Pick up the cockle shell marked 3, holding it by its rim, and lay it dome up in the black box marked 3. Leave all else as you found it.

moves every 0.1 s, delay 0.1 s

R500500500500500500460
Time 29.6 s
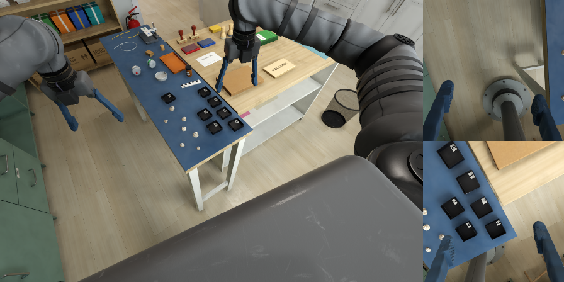C557 R522614382500600500597500526124e595561343 L410615341500600500597500526124e371566269

R495502498500490500460
R486505495500475500460
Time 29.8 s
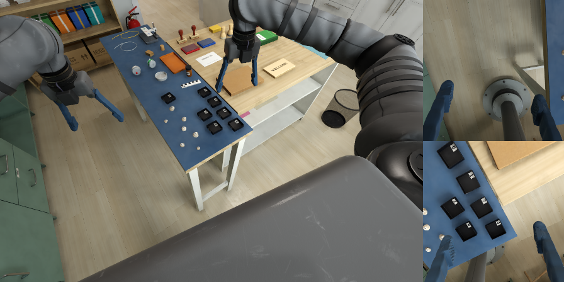C557 R522614382500600500597500526124e595561343 L409615341500600500597500526124e371566269

R476509492500458500500
R468512489500445500460
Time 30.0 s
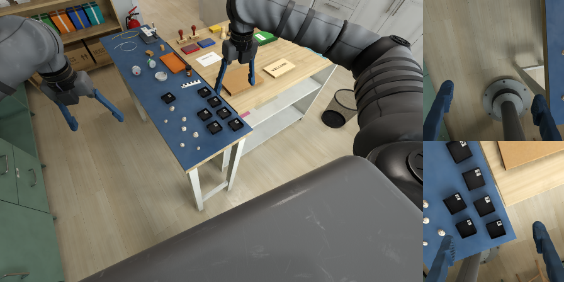C557 R520615381500600500591500541113e594562343 L409615341500600500597500526124e371566269

R463513487500437500460e470525508
R461515486500434500460e467529507
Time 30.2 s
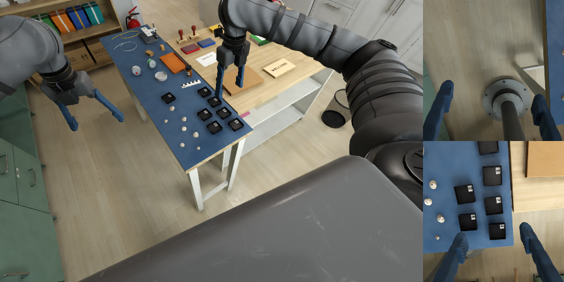C557 R514617379500600500573500569084e590565344 L410615341500600500597500526124e371566269

R461516486500432500460e466531505
R461517487500432500460e465531503
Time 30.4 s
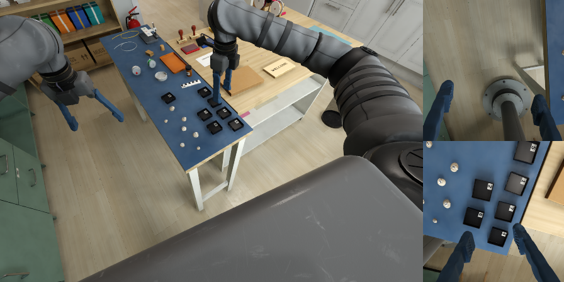C557 R508620377500600500541500591049e585570346 L410615341500600500597500526124e371566269

R462518487500432500479e464532501
R462518487501432500500e463533498
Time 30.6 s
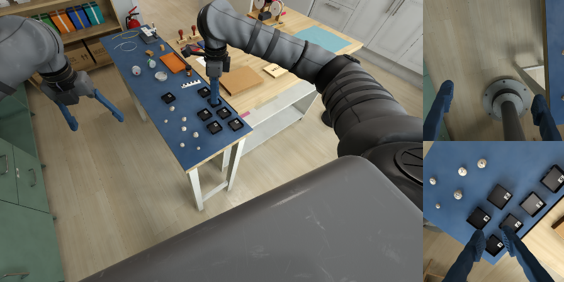C557 R503622375500600499511500599027e578575346 L410615341500600500597500526124e371566269

R462519486501432501500e463534495
R463520486500432501500e462533493
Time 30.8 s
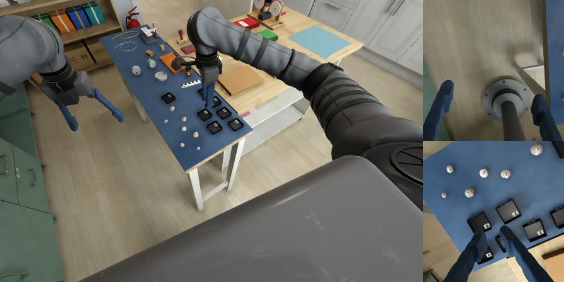C557 R495626373500600500462500593022e572580346 L410615341500600500597500526124e371566269

R464522487500432500500e465528493
R465523488500432500500e465526492
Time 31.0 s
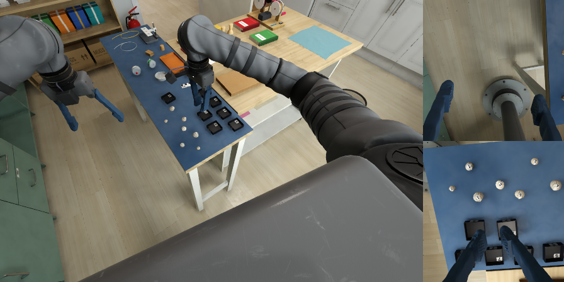C557 R490628371500600500437500577022e566586345 L409615341500600500597500526124e371566269

R466525488501432500500e468523491
R467527488501432501500
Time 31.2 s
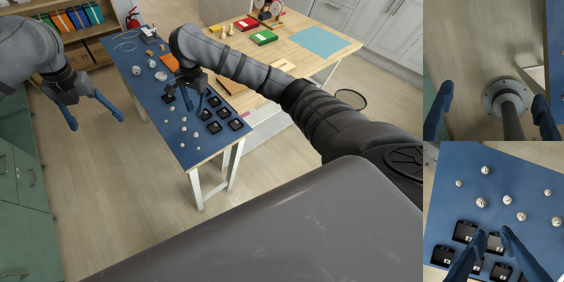C557 R482633369500600499407501538022e560590344 L410615341500600500597500526124e371566269

R471529489501435501500
R476530491500438501500e477525485
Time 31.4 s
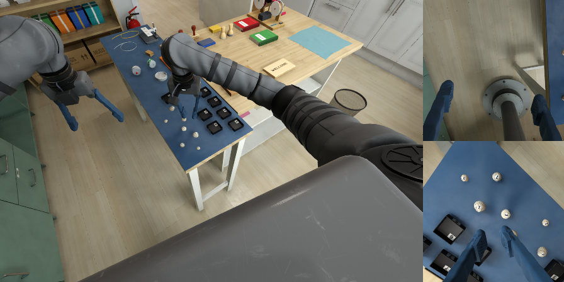C557 R477638366500600500400500499022e554594342 L409615341500600500597500526124e371566269

R484527494500447500500
R491523497501457500500
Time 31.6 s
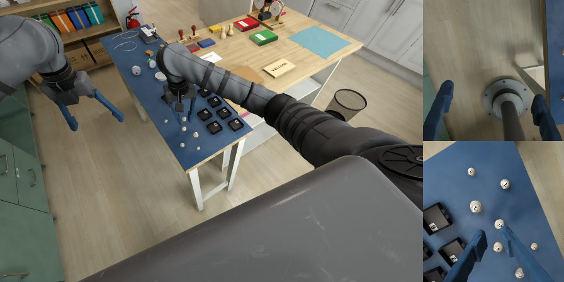C557 R473643365500600499407500464022e549599339 L410615341500600500597500526124e371566269

R495516498501471501500
R498508500501484501500
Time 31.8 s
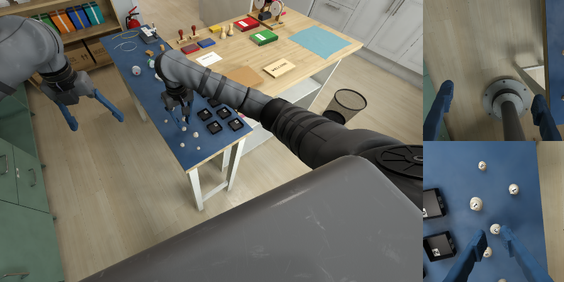C557 R471647364501600500418500442022e547602338 L409615341500600500597500526124e371566269

hold
hold
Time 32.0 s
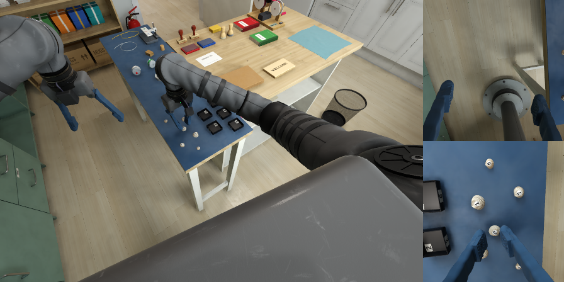C557 R471648364500600500424500436022e547604336 L410615341500600500597500526124e371566269

hold
R500501500500500500492
R500503500
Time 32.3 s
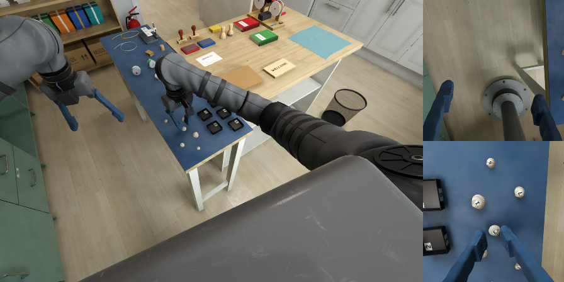C557 R471648364500600500424500435022e547604336 L410615341500600500597500526124e371566269

R499507499
R498510499
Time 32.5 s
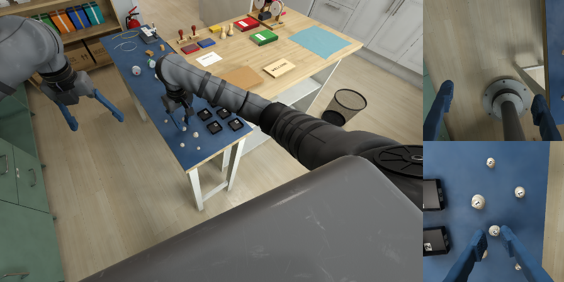C557 R471648365500600500424500435022e547604336 L410615341500600500597500526124e371566269

R498513500
R499512500
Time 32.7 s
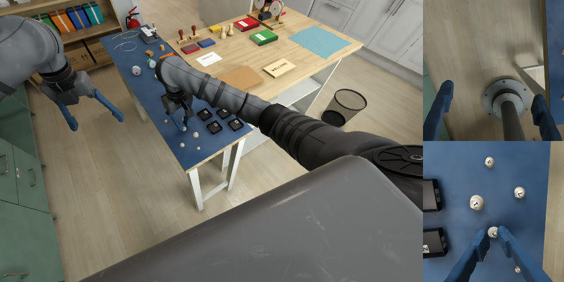C557 R471650364500600500424500435014e546605335 L409615341500600500597500526124e371566269

R499511500
R499509500
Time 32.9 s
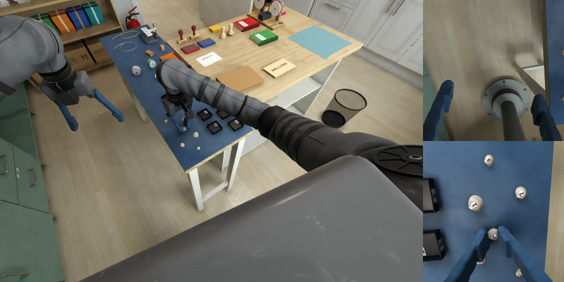C557 R471652364500600500424500435014e546606334 L409615341500600500597500526124e371566269

R500507500500504500500
R500505500500523500500e500503498
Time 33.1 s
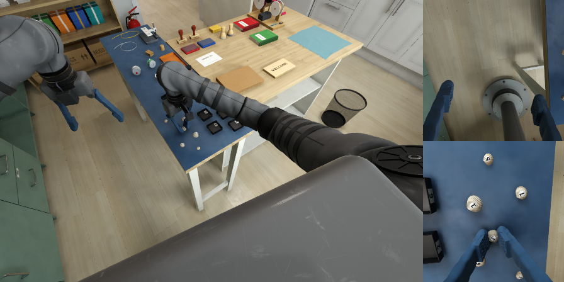C557 R470654364500600500424500435014e546607334 L409615341500600500597500526124e371566269

R500504500500544500500e501500500
R500504499500560500500e502499501
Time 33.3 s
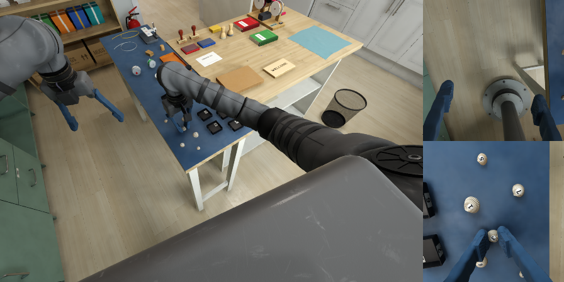C557 R470654365500600500416500446014e546607334 L409615341500600500597500526124e371566269

R501504499500567500500e503497503
R500504498499569500500e503496503
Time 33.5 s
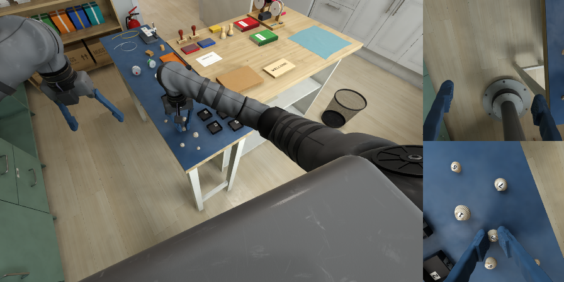C557 R470654365500600501405500469014e546607334 L409615341500600500597500526124e371566269

R500504498499569500500e503496503
R500504498499569500500e503496503
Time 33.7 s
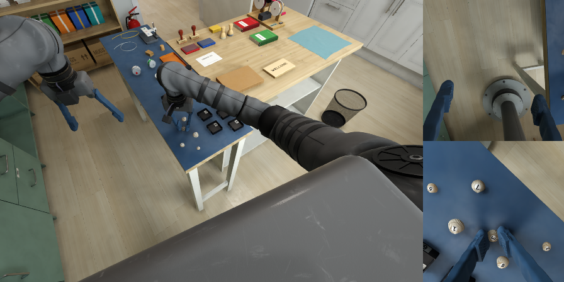C557 R470654365500600501402500519015e546606335 L409615341500600500597500526124e371566269

R500504499500570500497e503496503
R501504499500570500500e504496503
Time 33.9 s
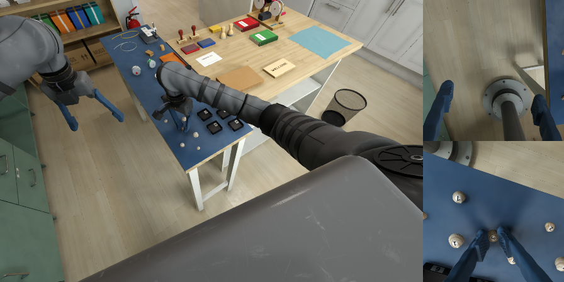C557 R470654365500600500417500556014e547605335 L409615341500600500597500526124e371566269

R501504500500570500500e504496503
R500504499499569500508e503496503
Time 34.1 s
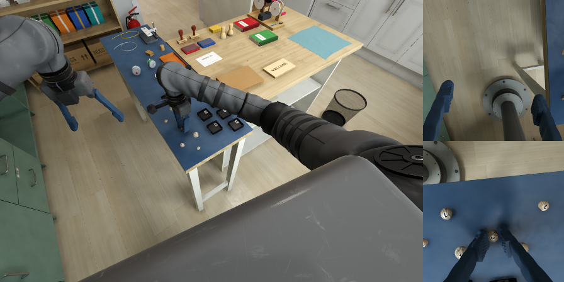C557 R470654365500600501446499584013e547604336 L409615341500600500597500526124e371566269

R500505499499569500500e503496503
R500505499500569500500e503496503
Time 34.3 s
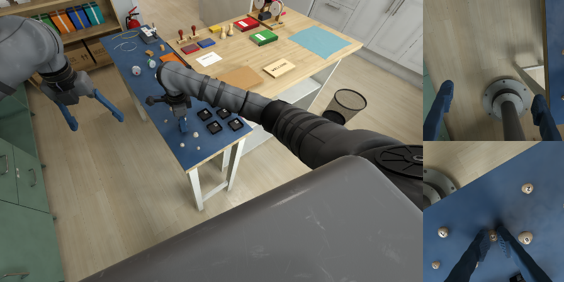C557 R470653365500600500483500599012e548603337 L409615341500600500597500526124e371566269

R501505500500566500500e503496503
R501505500500547500500
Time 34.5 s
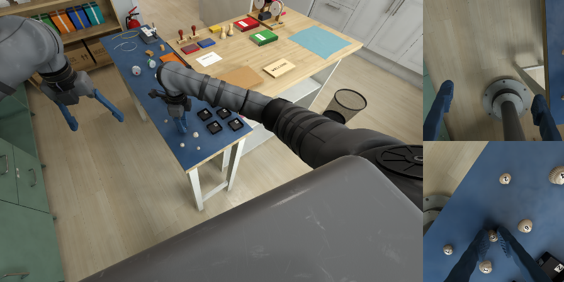C557 R470654364500600500513500599013e548602338 L409615341500600500597500526124e371566269

R501504501500526500500
hold
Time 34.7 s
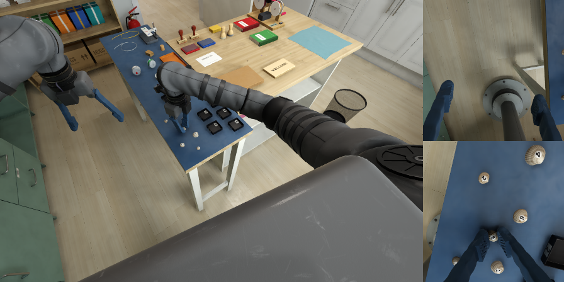C557 R470654364500600500549500587013e549601338 L409615341500600500597500526124e371566269

R500504501
hold
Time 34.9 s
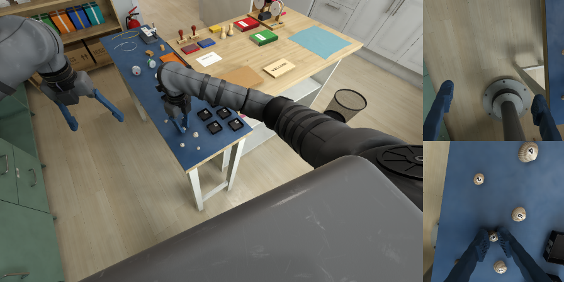C557 R470654364500600500552500585013e549601338 L409615341500600500597500526124e371566269

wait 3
R498502501500500500508
R496500501
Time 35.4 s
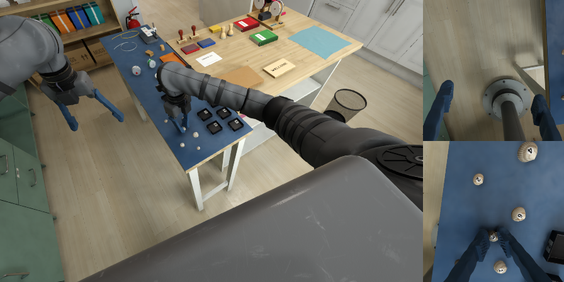C557 R470654364500600500553500585013e549601339 L409615341500600500597500526124e371566269

R495500499
R494501495
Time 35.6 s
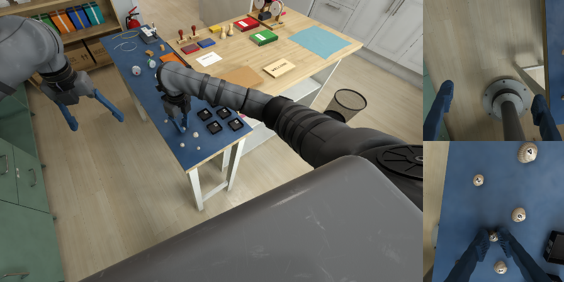C557 R470654365500600500553500585017e548601339 L409615341500600500597500526124e371566269

R493501491500499500500
R491501486
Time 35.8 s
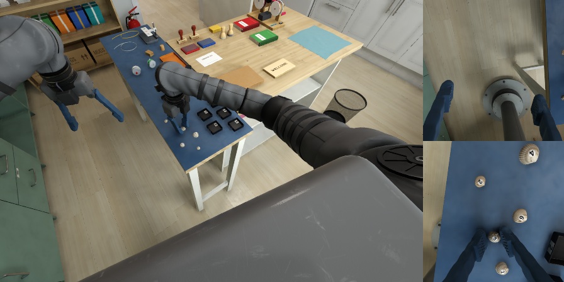C557 R469654364500600500553500585021e548601338 L410615341500600500597500526124e371566269

R488501480
R485501475
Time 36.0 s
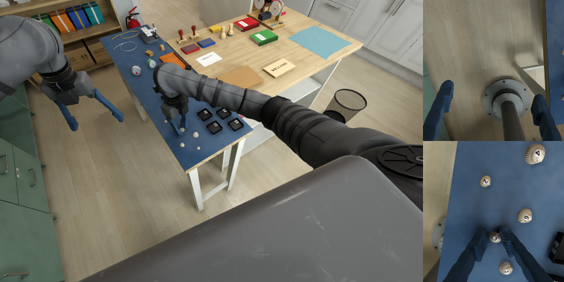C557 R468654362500600500553500585021e547601338 L409615341500600500597500526124e371566269

R481501469
R480501468
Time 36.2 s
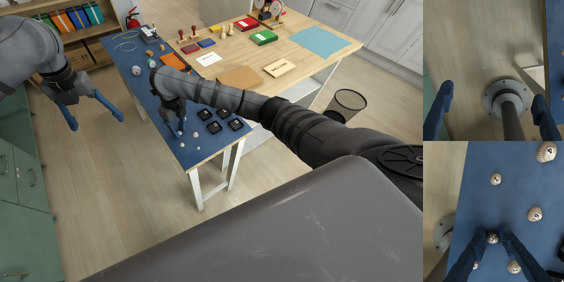C557 R465654359500600500552500585020e546601338 L409615341500600500597500526124e371566269

R482501471e486505495
R485501476
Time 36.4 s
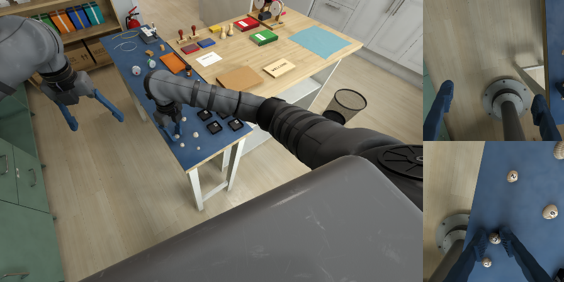C557 R462654353500600500552500585020e543601338 L409615341500600500597500526124e371566269

R489502483
R493502487
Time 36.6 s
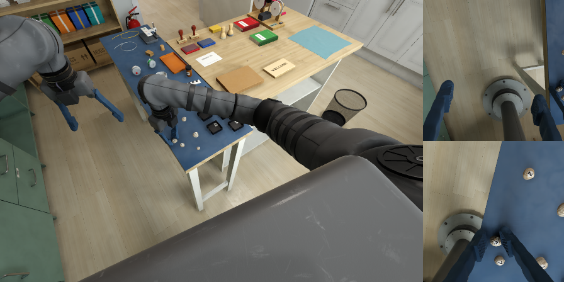C557 R460654349500600500552500585020e541602337 L410615341500600500597500526124e371566269

R495503492
R497503495
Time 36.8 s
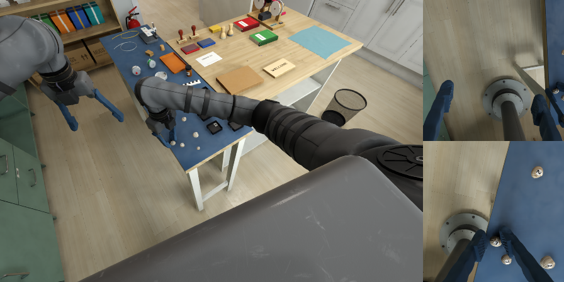C557 R458654347500600500552500585022e540602336 L409615341500600500597500526124e371566269

hold
hold
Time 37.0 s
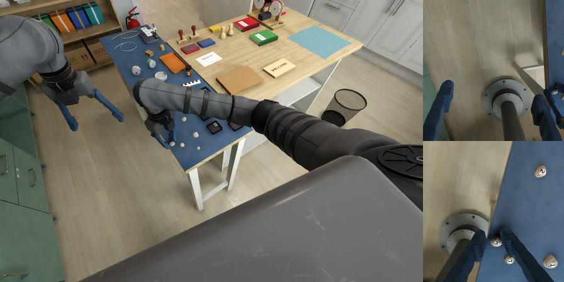C557 R458654346500600501552499585022e539602336 L409615341500600500597500526124e371566269

R497503496
R496503494
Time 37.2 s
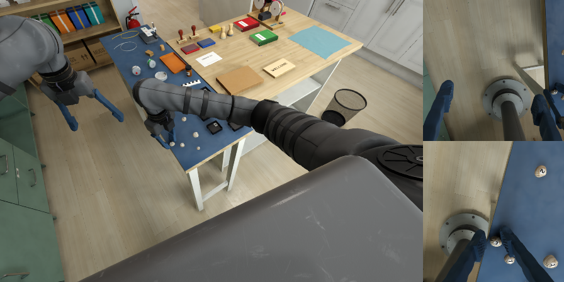C557 R458654346500600501553499585022e539602336 L409615341500600500597500526124e371566269

R495503492
R495502492500500501500
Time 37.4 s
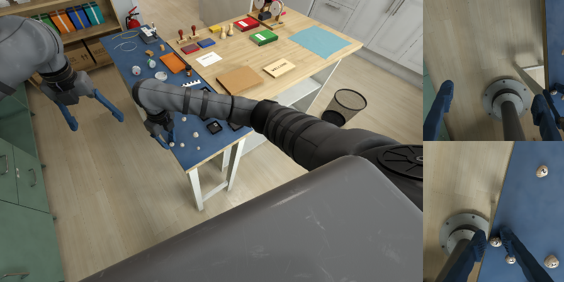C557 R457654346500600501552499585022e539602336 L409615341500600500597500526124e371566269

R498501496506499505500
R500499499512498510500
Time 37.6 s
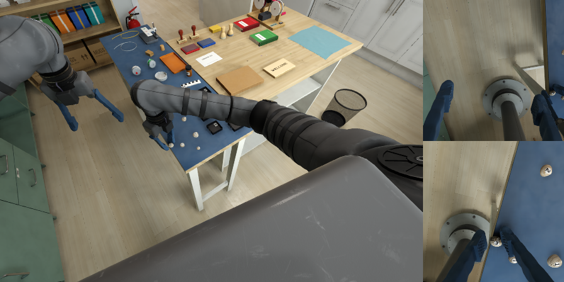C557 R457654344500600501552499585022e538602336 L409615341500600500597500526124e371566269

R502499501516497514500
R503499502518497515500
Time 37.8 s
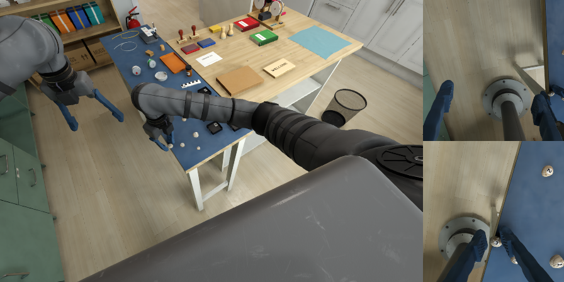C557 R456654344496600507552497586021e541604335 L409615341500600500597500526124e371566269

R503500502519497515500e534525481
R501500502520497515500
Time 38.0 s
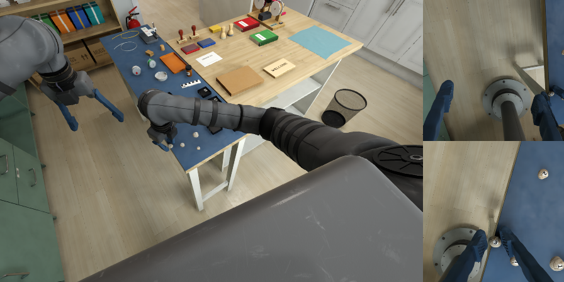C557 R457653344487598517551492586021e547608333 L410615341500600500597500526124e371566269

R500500501519497515500
R499500501519497515500
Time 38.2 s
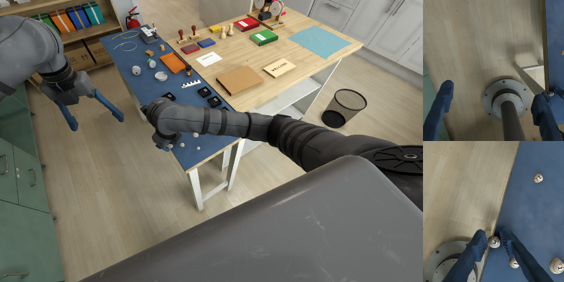C557 R457653344478594528550487586021e552612330 L410615341500600500597500526124e371566269

R499501501519497515500
R498501501518497514500
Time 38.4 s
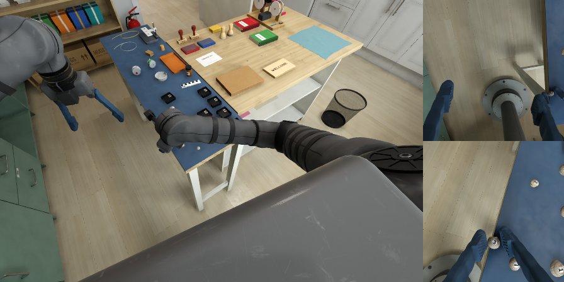C557 R457653344471589535550483585021e558615327 L410615341500600500597500526124e371566269

R499501500513498510500
hold
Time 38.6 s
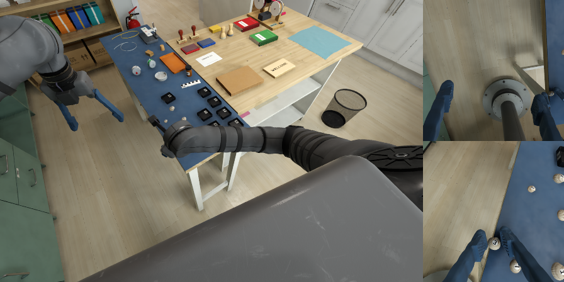C557 R456653344461580546550476583021e563617324 L410615341500600500597500526124e371566269

hold
hold
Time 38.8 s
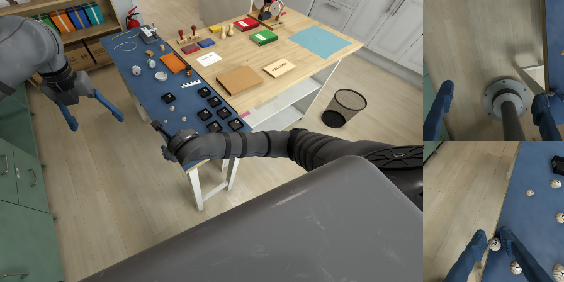C557 R456653344457575550551474582021e566618322 L409615341500600500597500526124e371566269

hold
R500501501500500500494
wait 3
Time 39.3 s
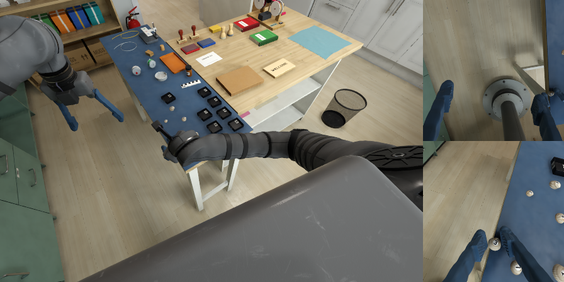C557 R456653344457575551551473582021e566618322 L409615341500600500597500526124e371566269

hold
hold
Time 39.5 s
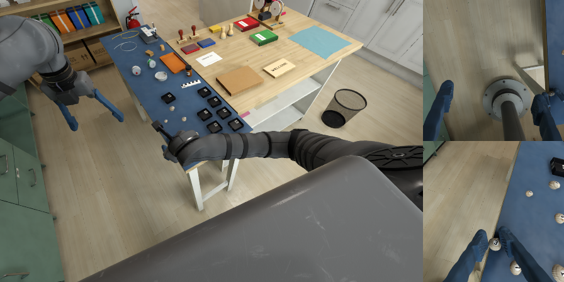C557 R456653345457575551551473582018e566618322 L410615341500600500597500526124e371566269

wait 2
R500498500
R501494501
R502489505498499500500
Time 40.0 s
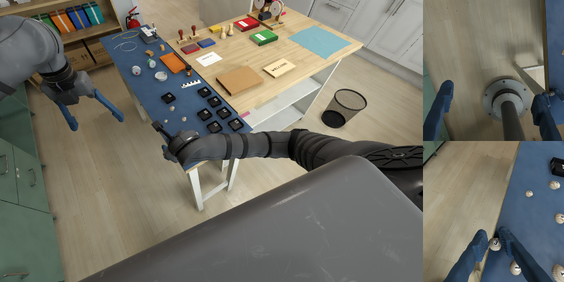C557 R456653344457575551551473582018e566618322 L409615341500600500597500526124e371566269

R502486511497497501500
R500485522496494502500
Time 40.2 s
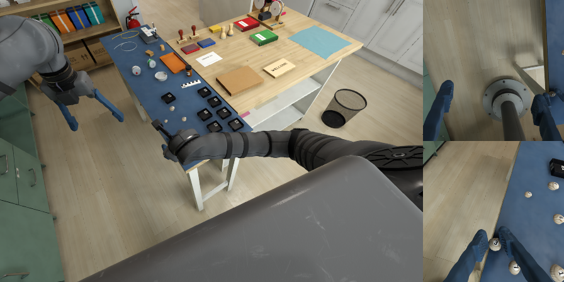C557 R457651345457575550550474582018e566618323 L410615341500600500597500526124e371566269

R497485533495491503500
R495486543493490503500
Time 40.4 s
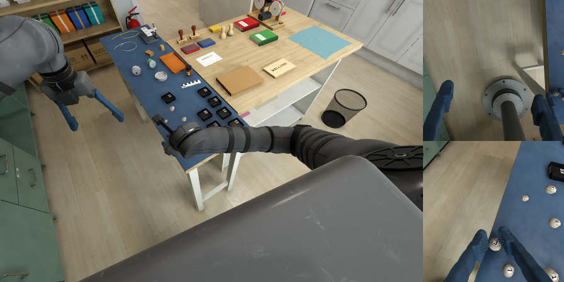C557 R457649348455576547548476584018e568615325 L410615341500600500597500526124e371566269

R493487549492489504500e514465526
R492489552492488504500
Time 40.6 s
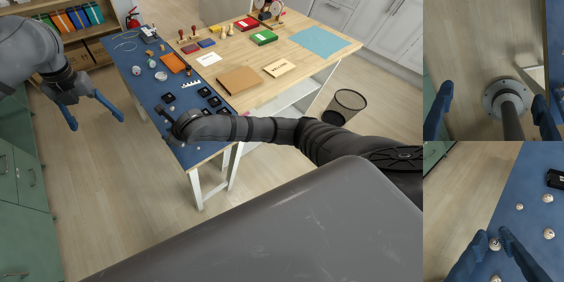C557 R456647354451576542544480588018e570610329 L410615341500600500597500526124e371566269

R492491554492488505500
R491493554492488505500
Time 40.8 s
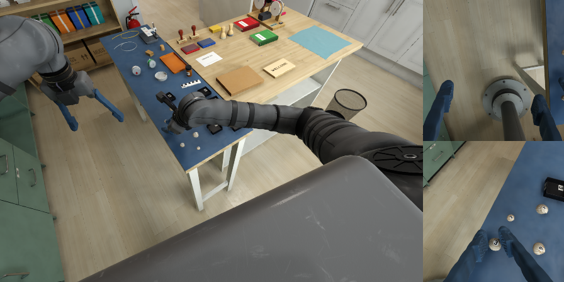C557 R455645363447577535538485591018e572604334 L410615341500600500597500526124e371566269

R491494554492488505500
R490495554492488505500
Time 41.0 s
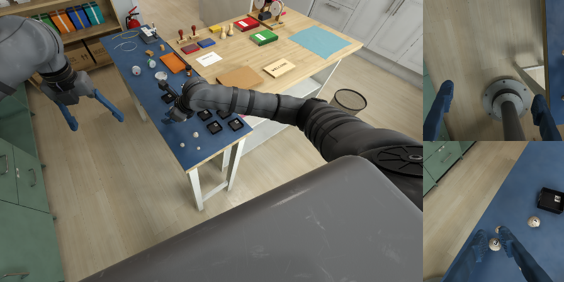C557 R454644370444578529533489594018e572600337 L410615341500600500597500526124e371566269

R490496554492488505500
R490498554493488505500
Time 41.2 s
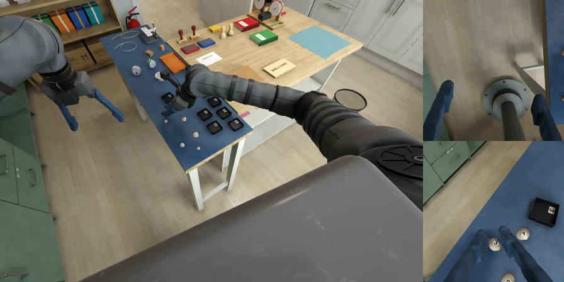C557 R452643381439577519525496597018e569596340 L410615341500600500597500526124e371566269

R490499553493488505500
R491501547494489504500
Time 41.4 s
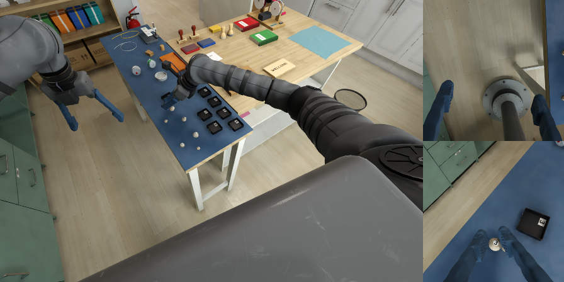C557 R450643388437577513520500598018e564594342 L410615341500600500597500526124e371566269

R492502540494491504500
R494505530496493503500
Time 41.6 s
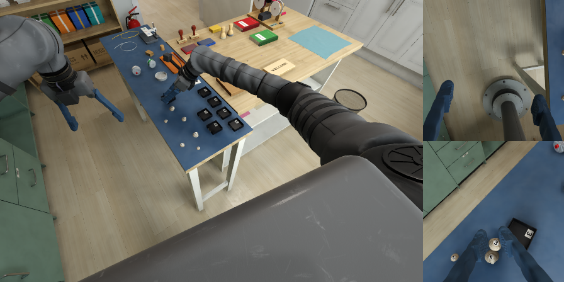C557 R449643397434575505513505599018e556592344 L410615341500600500597500526124e371566269

R496506520497495502500
R498506511
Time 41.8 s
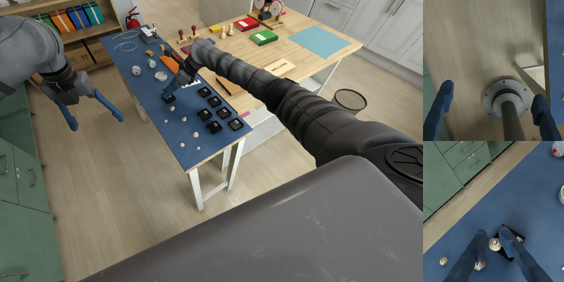C557 R447643405432573497506509599018e547590345 L410615341500600500597500526124e371566269

R499503505
hold
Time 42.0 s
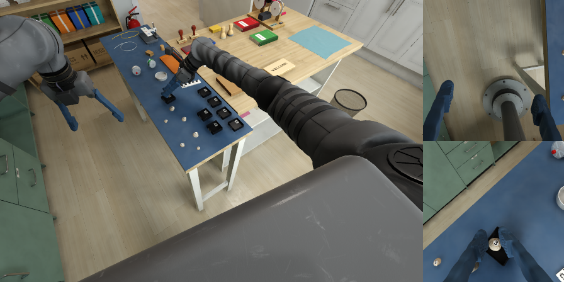C557 R447644407431572494503511599018e542588345 L410615341500600500597500526124e371566269

hold
hold
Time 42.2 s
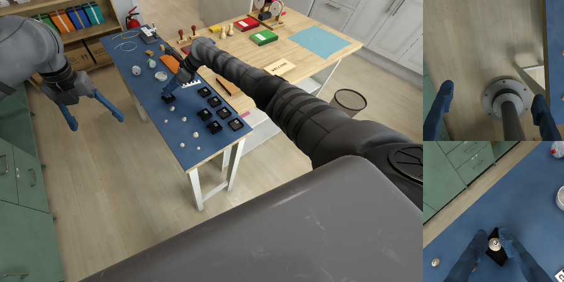C557 R446644408431572495503511599018e541588345 L410615341500600500597500526124e371566269

R500505500
R500509500
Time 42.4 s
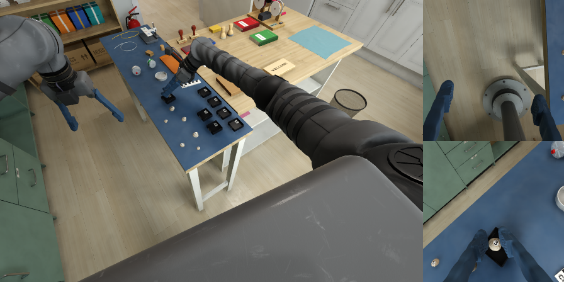C557 R446644408431573495504510599018e541588345 L410615341500600500597500526124e371566269

R499513500
R500513500
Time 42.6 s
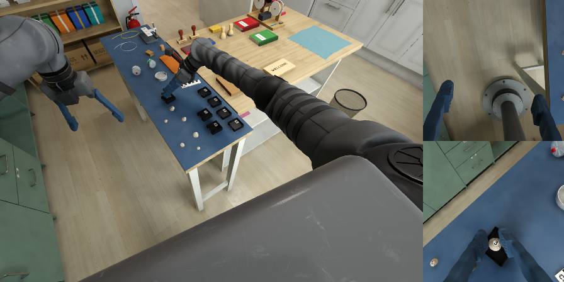C557 R446646408432573495504510599018e541589344 L409615341500600500597500526124e371566269

R500511500
R500508500
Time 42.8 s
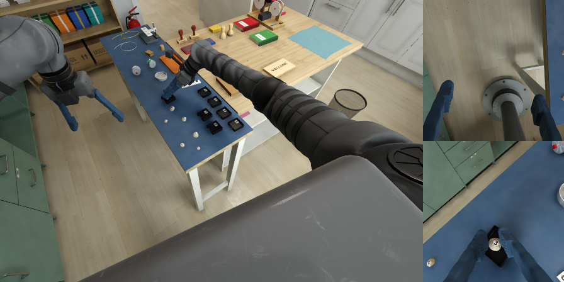C557 R446648408432573495503510599018e539589344 L409615341500600500597500526124e371566269

R500505500
R500504500
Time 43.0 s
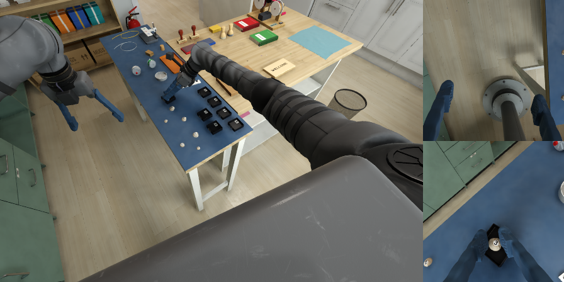C557 R446650408432573495504510599018e539590344 L410615341500600500597500526124e371566269

hold
hold
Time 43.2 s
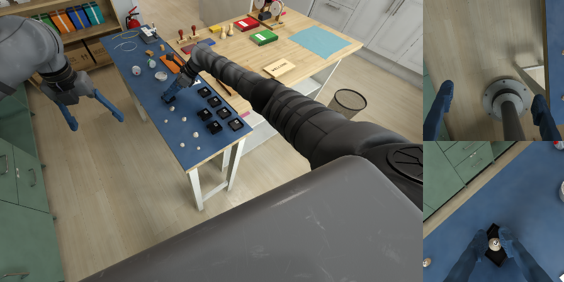C557 R446650408432573495504510599018e538590344 L410615341500600500597500526124e371566269

hold
R500500500500500500503
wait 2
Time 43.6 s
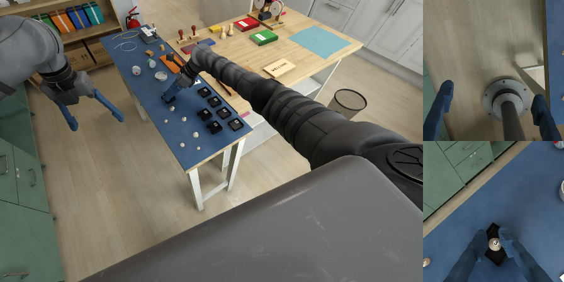C557 R446651408432573495504510599018e538590343 L410615341500600500597500526124e371566269

R500497500
R500494500
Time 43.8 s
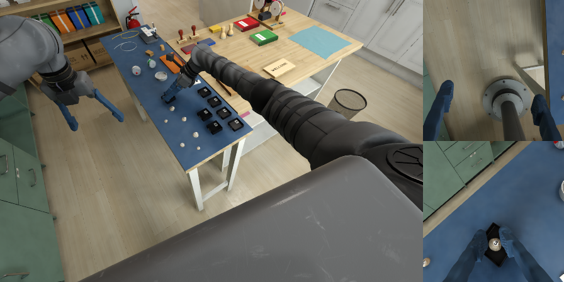C557 R446651408431573495504510599020e538590343 L410615341500600500597500526124e371566269

R500488500
R500484500
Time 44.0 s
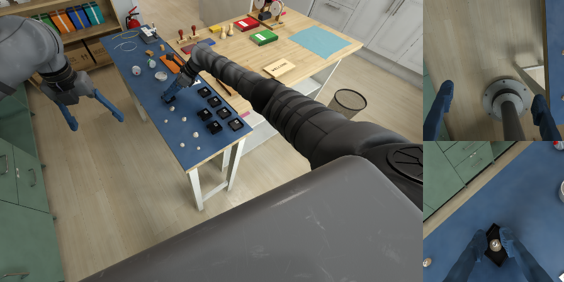C557 R446649408432573495504510599021e539590344 L410615341500600500597500526124e371566269

R500487500
hold
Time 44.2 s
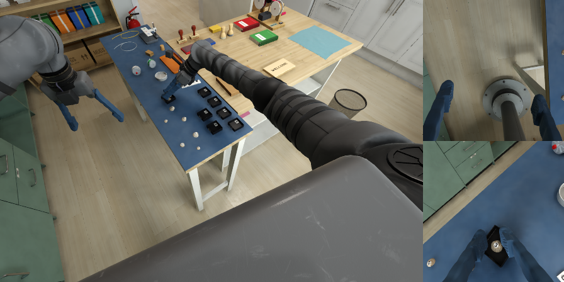C557 R446647408432573495504510599021e540589344 L410615341500600500597500526124e371566269

hold
hold
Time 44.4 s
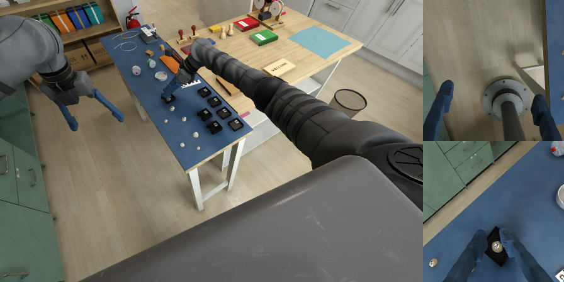C557 R446646408432573495504510599021e541589344 L409615341500600500597500526124e371566269

R505488501500499496540
R512475501500499493540
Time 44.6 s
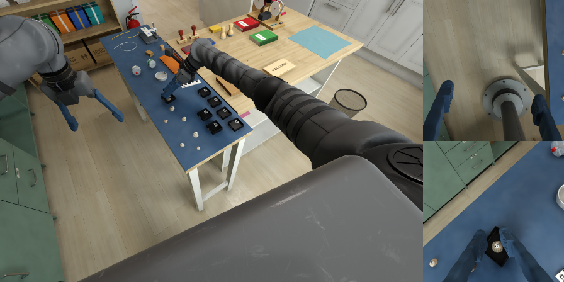C557 R446646408432573495504510599021e541589344 L410615341500600500597500526124e371566269

R523464502500498489540
R532463502499498487540
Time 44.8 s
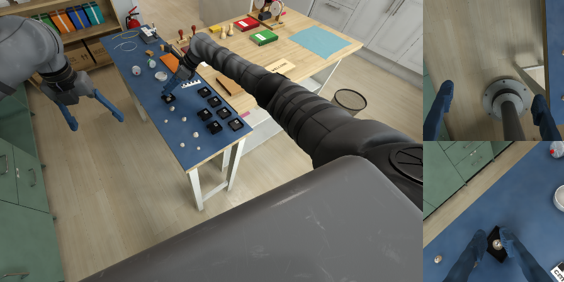C557 R449641408435576495503510599021e542587345 L410615341500600500597500526124e371566269

R534467502499498487540
R530474502499499489526
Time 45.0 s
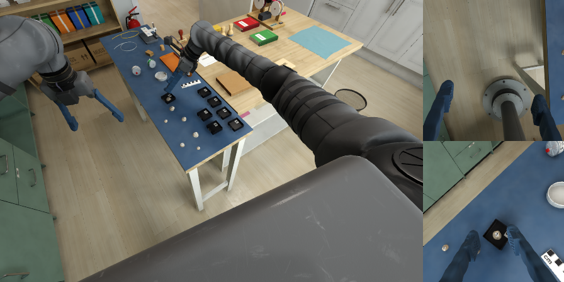C557 R454634408441581494503510599058e545583347 L409615341500600500597500526124e371566269

R520484502499499492500
R510493501
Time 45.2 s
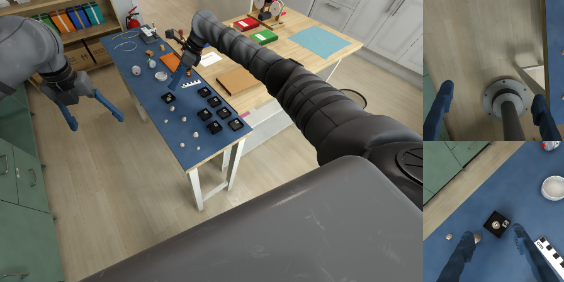C557 R458631409445583494503510599061e548579349 L409615341500600500597500526124e371566269

R504498500
hold
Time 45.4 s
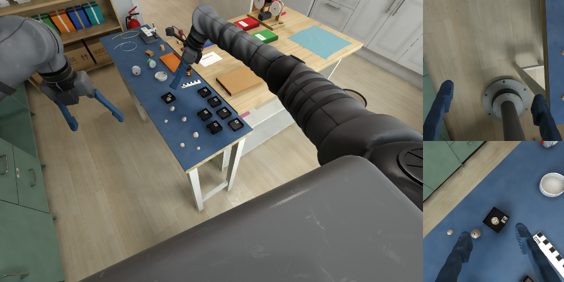C557 R460629409448585493503510599070e548577350 L409615341500600500597500526124e371566269

R500500500500500500500
R500500500
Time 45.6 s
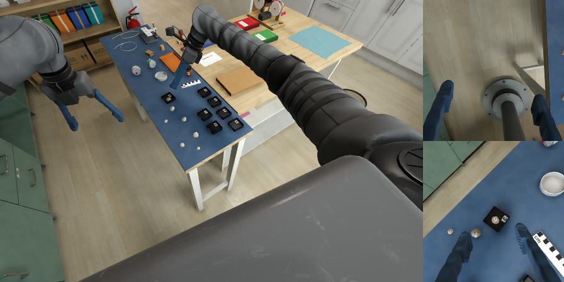C557 R461629409448585493503511599070e548577350 L409615341500600500597500526124e371566269

hold
hold
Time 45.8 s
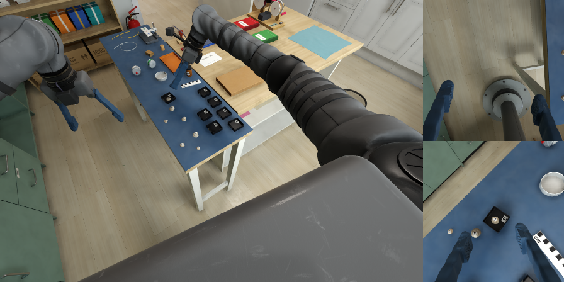C557 R461629409448585493503510599070e548577350 L410615341500600500597500526124e371566269

hold
hold
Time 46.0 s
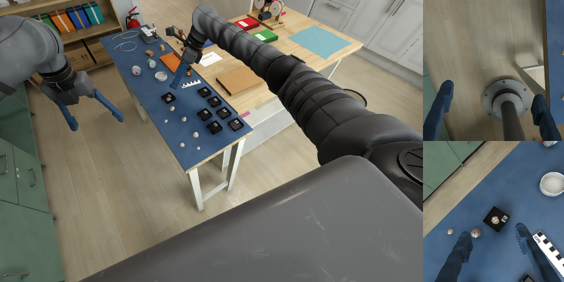C557 R461629409448585493503510599070e548577350 L409615341500600500597500526124e371566269

hold
hold
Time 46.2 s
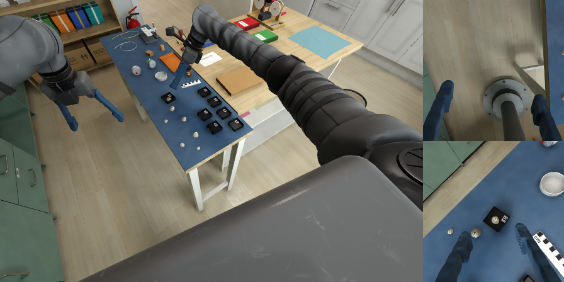C557 R461629409448585493503510599070e548577350 L410615341500600500597500526124e371566269

done
